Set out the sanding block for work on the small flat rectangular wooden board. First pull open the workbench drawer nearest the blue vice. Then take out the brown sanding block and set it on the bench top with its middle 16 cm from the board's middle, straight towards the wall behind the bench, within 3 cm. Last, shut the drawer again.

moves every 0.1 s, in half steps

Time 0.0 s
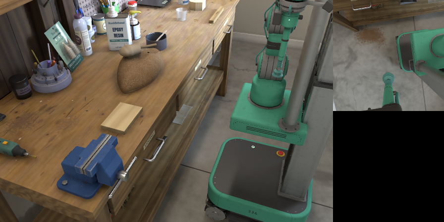C538 R582627453500600500538500592040e610575542

R500498502
R476514500503500510500
R439538495510500523500
R417552492514500531500
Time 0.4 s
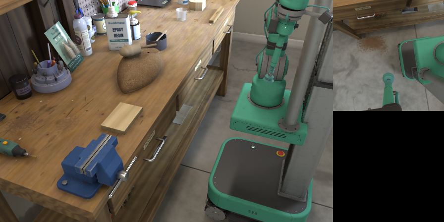C538 R573633452489599505538500592040e609576539

R413556490515500533500
R415556490513500533500
R415556488513500535500
R415558486513500535500
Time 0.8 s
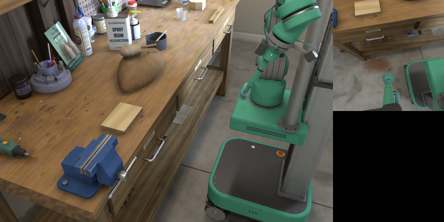C538 R554646449465592516539499592040e607578531

R417560484513498535500
R419560486513498535500
R419560484513500535500
R419562484513500535500
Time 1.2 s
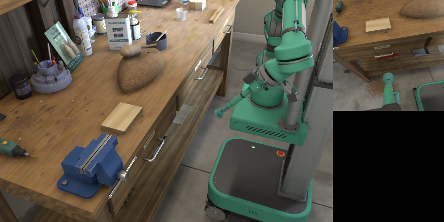C538 R536660445443578525539499592040e604582519

R421562484513498535500
R421562484513498535500
R420562482513498535500
R420562480513498535500
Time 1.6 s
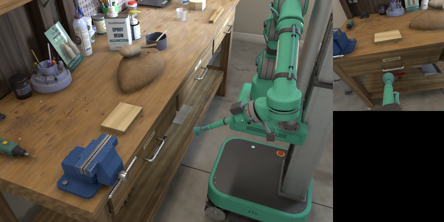C538 R518674440425558532539499592040e600591503

R420562482513498535500
R423562484513498535500
R423560484513498535500
R423560484513498533500
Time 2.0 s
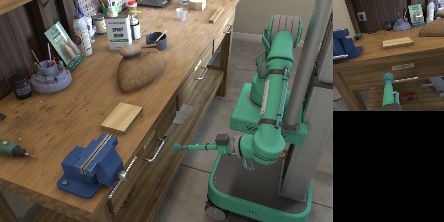C538 R500689435413533537539499592040e592606485

R423558484511498533500
R421554488511498533500
R423550492513498533500
R424544498512498529500
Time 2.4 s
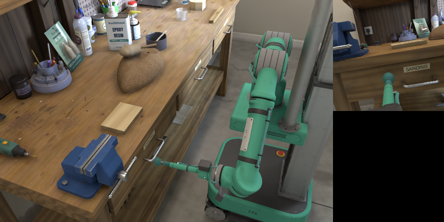C538 R485700432409511539539500592040e582628471

R422534506507498519500
R423522514503498512460
R439508519
R457500519
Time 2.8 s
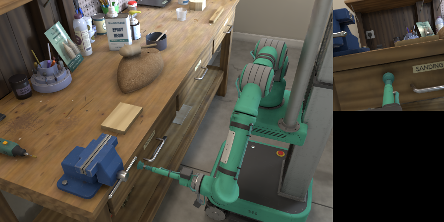C538 R468706435408500539539500592040e572641468

R469496514
R475498512
R488498507
hold
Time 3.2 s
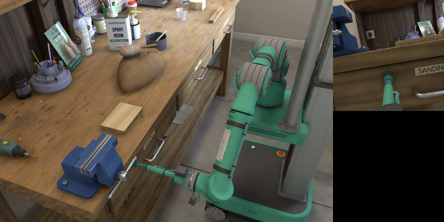C538 R465706436408500538538500592000e569641470

hold
R494498504500500500500
hold
R508498497
R527498490
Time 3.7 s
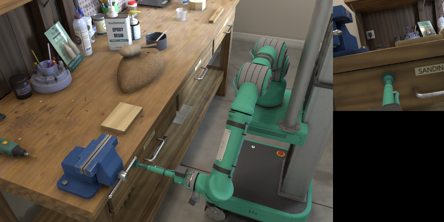C538 R465706436408500538538500592000e570641470

R553498480
R572498471
R580498468
R582498468
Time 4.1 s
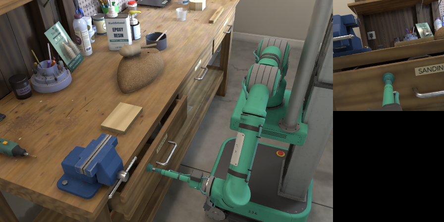C538 R479706430408500538538500592000e577640466

R580498468
R580498468
R578498468
R574498470
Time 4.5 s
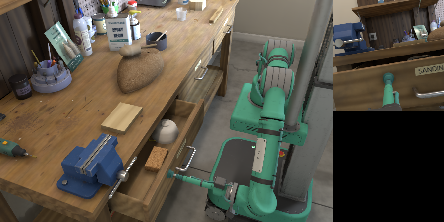C538 R498706423408500539539500592000e588641462

R560496475
R547496482500500500530
R527496490
hold
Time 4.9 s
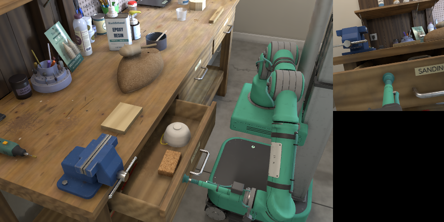C538 R509706418408500539539500592000e594642460

hold
R498498502
hold
hold
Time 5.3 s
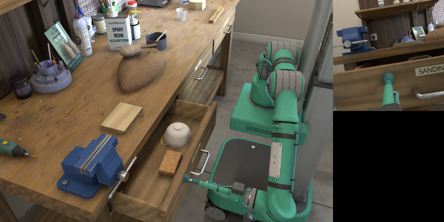C538 R509706418408500538538500592040e594642460

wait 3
R498498504
R498496504
hold
hold
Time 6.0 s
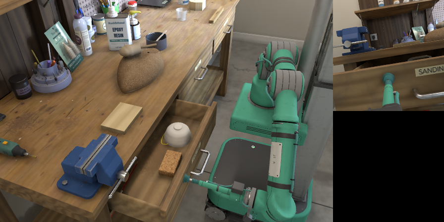C538 R508705418408500538538500592040e594642460

R504498502491498487500
R510496499484498471500
R514488499483498465500
R516486501483498465500
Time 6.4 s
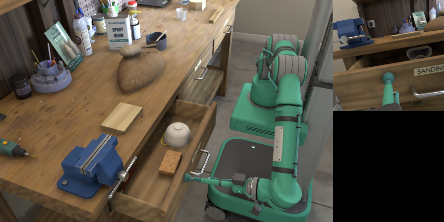C538 R511704418409522536537501593040e595631465

R520474504482498467500
R523462510483498465500
R520450521483498465500
R512444531484498467500
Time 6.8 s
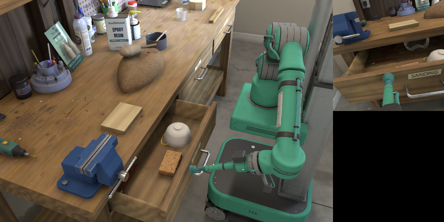C538 R515696421417548529535505593040e597613478

R503446540484498467500
R495450546483500465500
R486458555483500465500
R478470560483498465500
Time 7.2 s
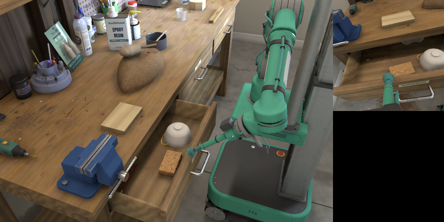C538 R513686432432571520535507593040e595596498

R473484562483498465500
R468494561483500465500
R466508557485498467500
R466520553484498467500
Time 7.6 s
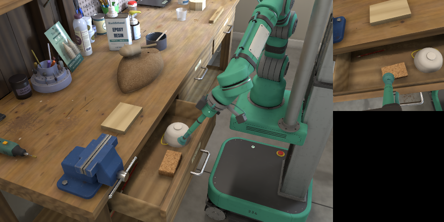C538 R507686443450586510535510593040e592589514

R469536542483498465500
R472550528484498467500
R477560516484498467500
R483562509484498469500
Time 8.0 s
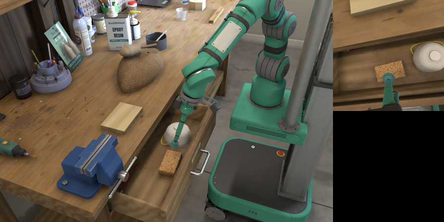C538 R500698450477597497537512592040e583590517

R486558503489498481500
R490548501
R496528500
R500508502
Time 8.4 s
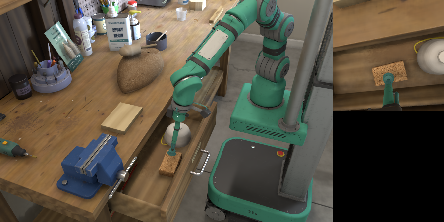C538 R498707449482598493537513592040e577593515

R502498502500500500500
hold
hold
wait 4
R502498500
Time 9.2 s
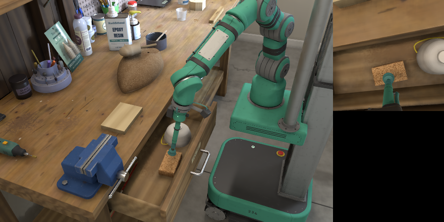C538 R498707449482598493537513592040e577593515

hold
hold
hold
R498518502500500500460
R496538502
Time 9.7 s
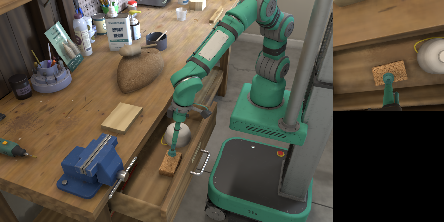C538 R498709449482598493537513592040e576594514

R496540500
R496530500
R496526500
R496522498
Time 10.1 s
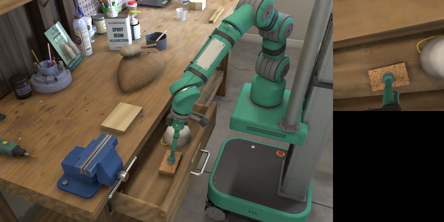C538 R497717449483598494537513592000e573597512

R498512500
hold
hold
R500504502
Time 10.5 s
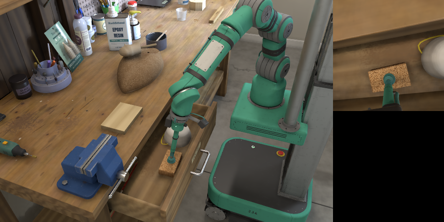C538 R497718449483598493537513592000e573598511

R500496502e500482498
R500482502
R500466500e502464502
R500456500e502454502
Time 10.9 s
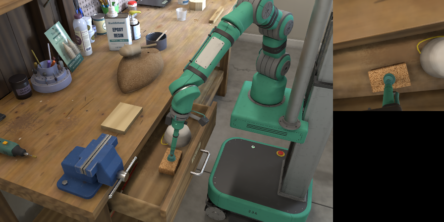C538 R497714449483598494537513592000e573593511

R498444500e502448502
R498450500e502452502
R498454500e502454502
R500458500e502456502
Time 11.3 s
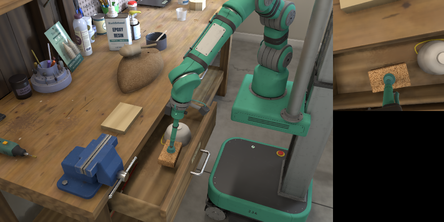C538 R497703449483598493537513592000e573582511

R500458500e502458502
R498458500e502458502
R498458502e502458502
R498458502e502458502
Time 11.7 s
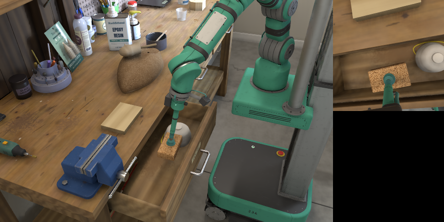C538 R497694449483598493537513592000e573573511

R498460500e502458502
R500458500e502458500
R500458500e502458502
R498460500e502460502
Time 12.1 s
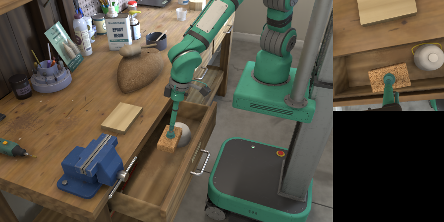C538 R497684449482598493537513592000e573563511

R498464500e500462500
R498462502e500460502
R498466502e500460500
R500478500e498468498
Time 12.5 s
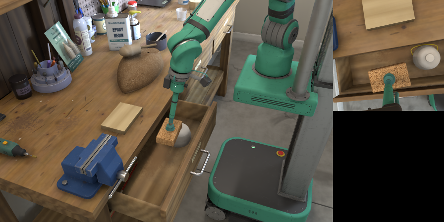C538 R497676449483598493537513592000e573555511

R500492500
R498498500498500502500
hold
hold
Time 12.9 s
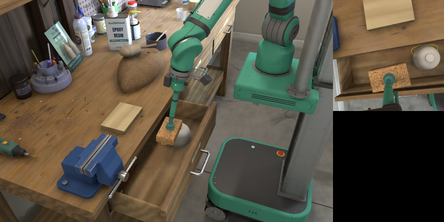C538 R497675449482598493537514592000e573553511

hold
R485470511
R468444522
R442444534
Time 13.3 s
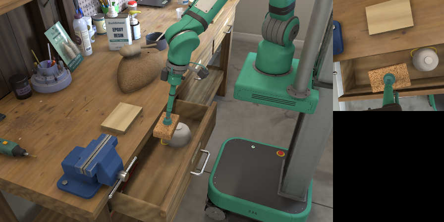C538 R494669451482598492537514592000e573551513

R419460544
R405472549
R401480549
R401488549500502502500
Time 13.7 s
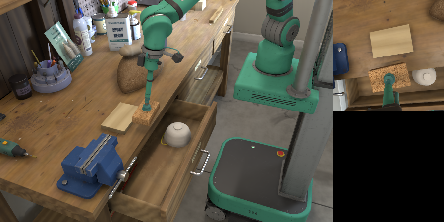C538 R474662461483598493537513592000e563554516

R401492549500504502500
R401496549500506502500
R401498548500506504500
R401500548500504504500
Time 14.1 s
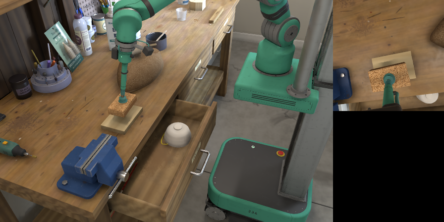C538 R452661472483598494541513590000e549562517

R401500548500504502500
R409502545500504502500
R417504540500504504500
R424508536498504504500
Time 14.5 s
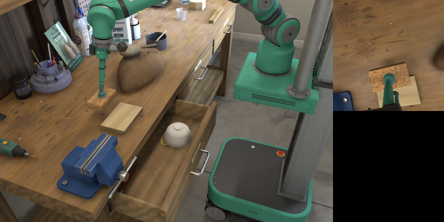C538 R432662482483598495543513589000e535575519

R434514533
R438518531500502502500
R444524526e456578503
R457546519
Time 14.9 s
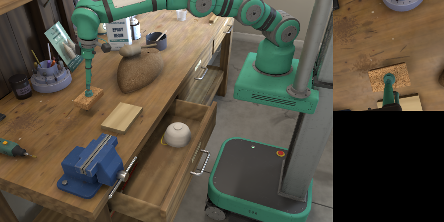C538 R419666489483598495545513589000e524592520

R471550512
R484524507
R494504502
hold
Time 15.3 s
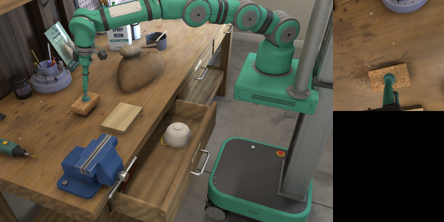C538 R415673490482598495545513589000e521598521

hold
hold
hold
R496500500
hold
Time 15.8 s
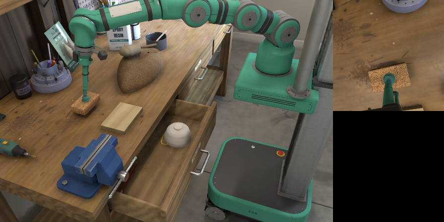C538 R415673490482598495545513589000e521599521

hold
hold
hold
R498516502
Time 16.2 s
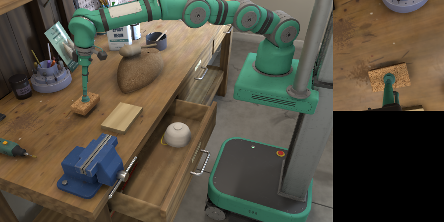C538 R415673490482598495545513589000e521599521

R498530502
R498526500
R498514500500502500530
hold
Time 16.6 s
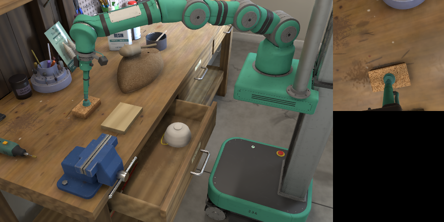C538 R415678490482598495545513588000e521601521

hold
R498504500
hold
hold
hold
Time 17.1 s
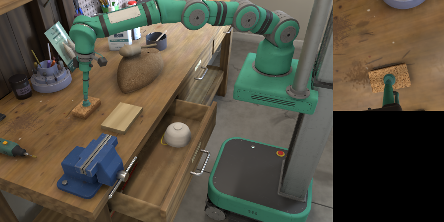C538 R414679490482598495545513588040e521601520

R502498502
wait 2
R516466495
R529438488500498502500
R540440477502498506500
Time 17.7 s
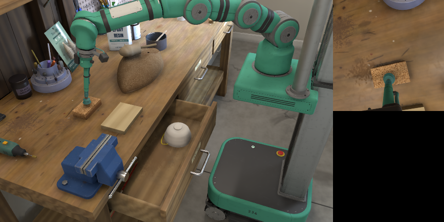C538 R416675489482598495545513588040e524593520

R548464468505500508500
R547472464507500510500e553424480
R551478460507500510500e555430478
R561488451507500512500
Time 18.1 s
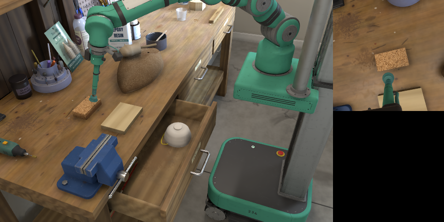C538 R427666481474597499544513589040e536576516

R568494445509500513500
R576496440511500515500
R583502436511500515500
R585504435511500515500
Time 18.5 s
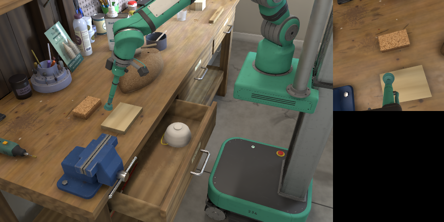C538 R444667467463593506542511590040e551565510

R586506437511500517500
R588508437511500517500
R588510439511500515500
R586512441511500515500
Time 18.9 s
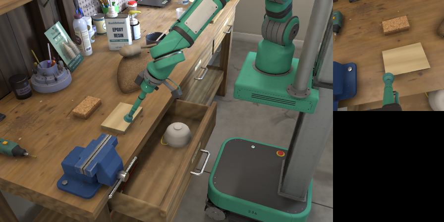C538 R464669453451586514541508591040e565562502

R586514441511500515500
R588516441511500517500
R588516443509500517500
R588518445509500515500
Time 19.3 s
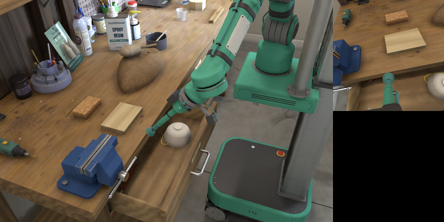C538 R483673439440577521539506592040e575564493

R588520445511500515500
R586526445511500517500
R586532447511500517500
R583542454511500517500
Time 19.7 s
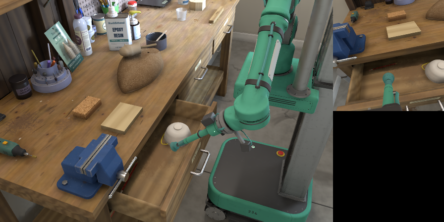C538 R503679427430567527539503592040e585573480

R577552458509500517500
R564570465509500517500
R546584474511500517500
R521588490511498517500
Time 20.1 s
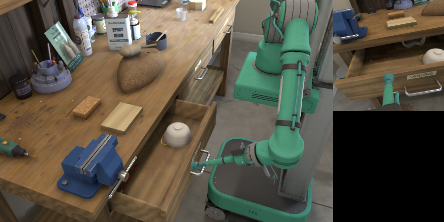C538 R517694419422554533539500592040e593591466

R498576502509498519500
R482548507507498519500
R477522510507498519500
R473510512507498519500
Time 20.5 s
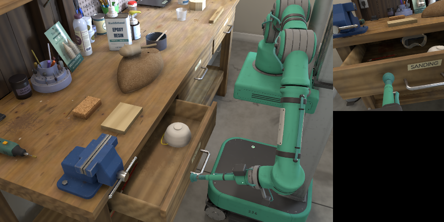C538 R515706419415539536539500592040e593608459

R471510514507498519500
R461504519510500525500e487558485
R450500524513500533500e477570484
R434500529515498535500
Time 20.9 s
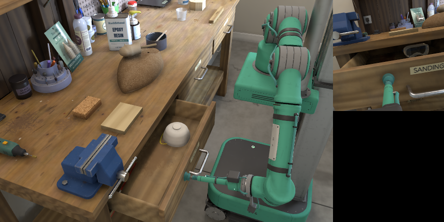C538 R507708423410519538539500592040e590621456

R422498536515498533500
R419496538508500523500
R419500538505500512500
R418496536502498504500
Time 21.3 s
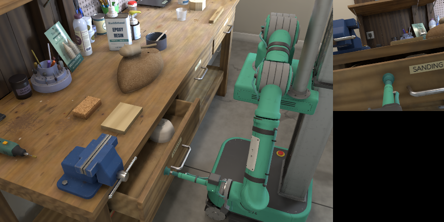C538 R489708430408500539539500592040e580633458

R422498534
R434498529
R446498524
R457498521
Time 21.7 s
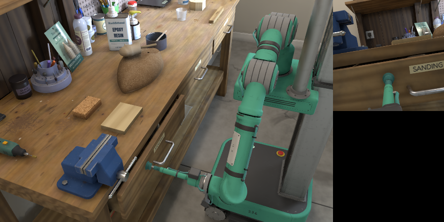C538 R474708436408500539539500592040e571633462

R465498517
R473498512
R479498512
R485498509
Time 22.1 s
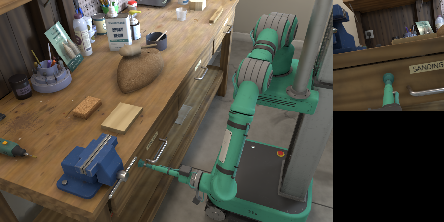C538 R468708439408500538538500592040e567633464

R488498507
R488498507
R490498507
R494498504
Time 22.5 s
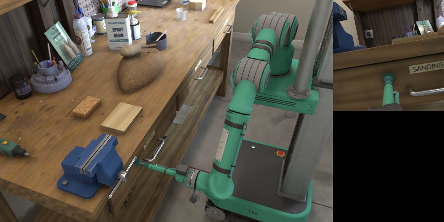C538 R465708440408500538538500592040e566633464

hold
hold
R525498490
R555498480
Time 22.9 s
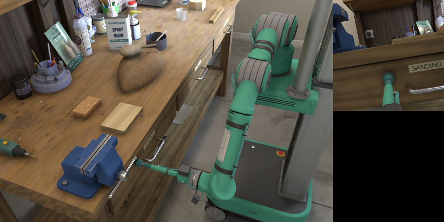C538 R469708438408500538538500592040e567633464

R572496471
R574498472
R547498482
hold
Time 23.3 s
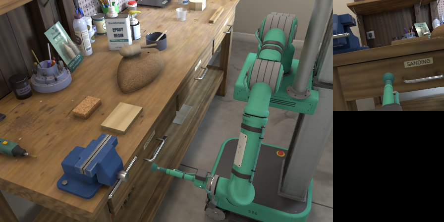C538 R481708433407500538538500593040e575632460

hold
R500498502
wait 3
R502498502
hold
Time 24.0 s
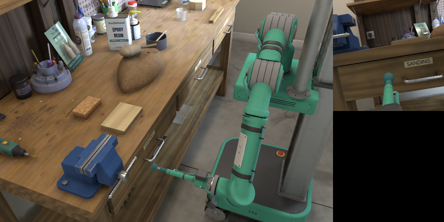C538 R481708433408500538538500592040e575633460

hold
hold
R500496502
hold
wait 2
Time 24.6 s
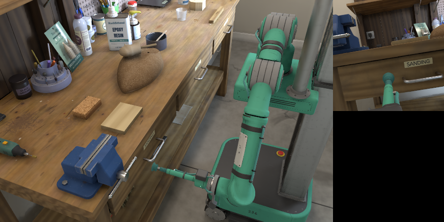C538 R481708433408500538538500592040e575632460

R500498502
hold
hold
hold
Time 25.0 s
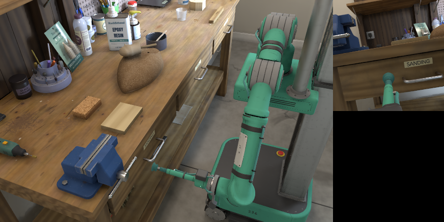C538 R481708433408500538538500592040e575632460

hold
hold
hold
hold
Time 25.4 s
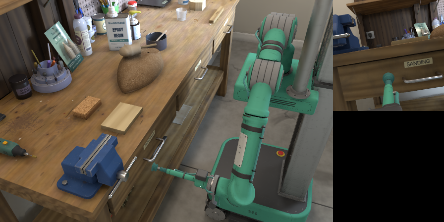C538 R481708433408500538538500592040e575632460

done
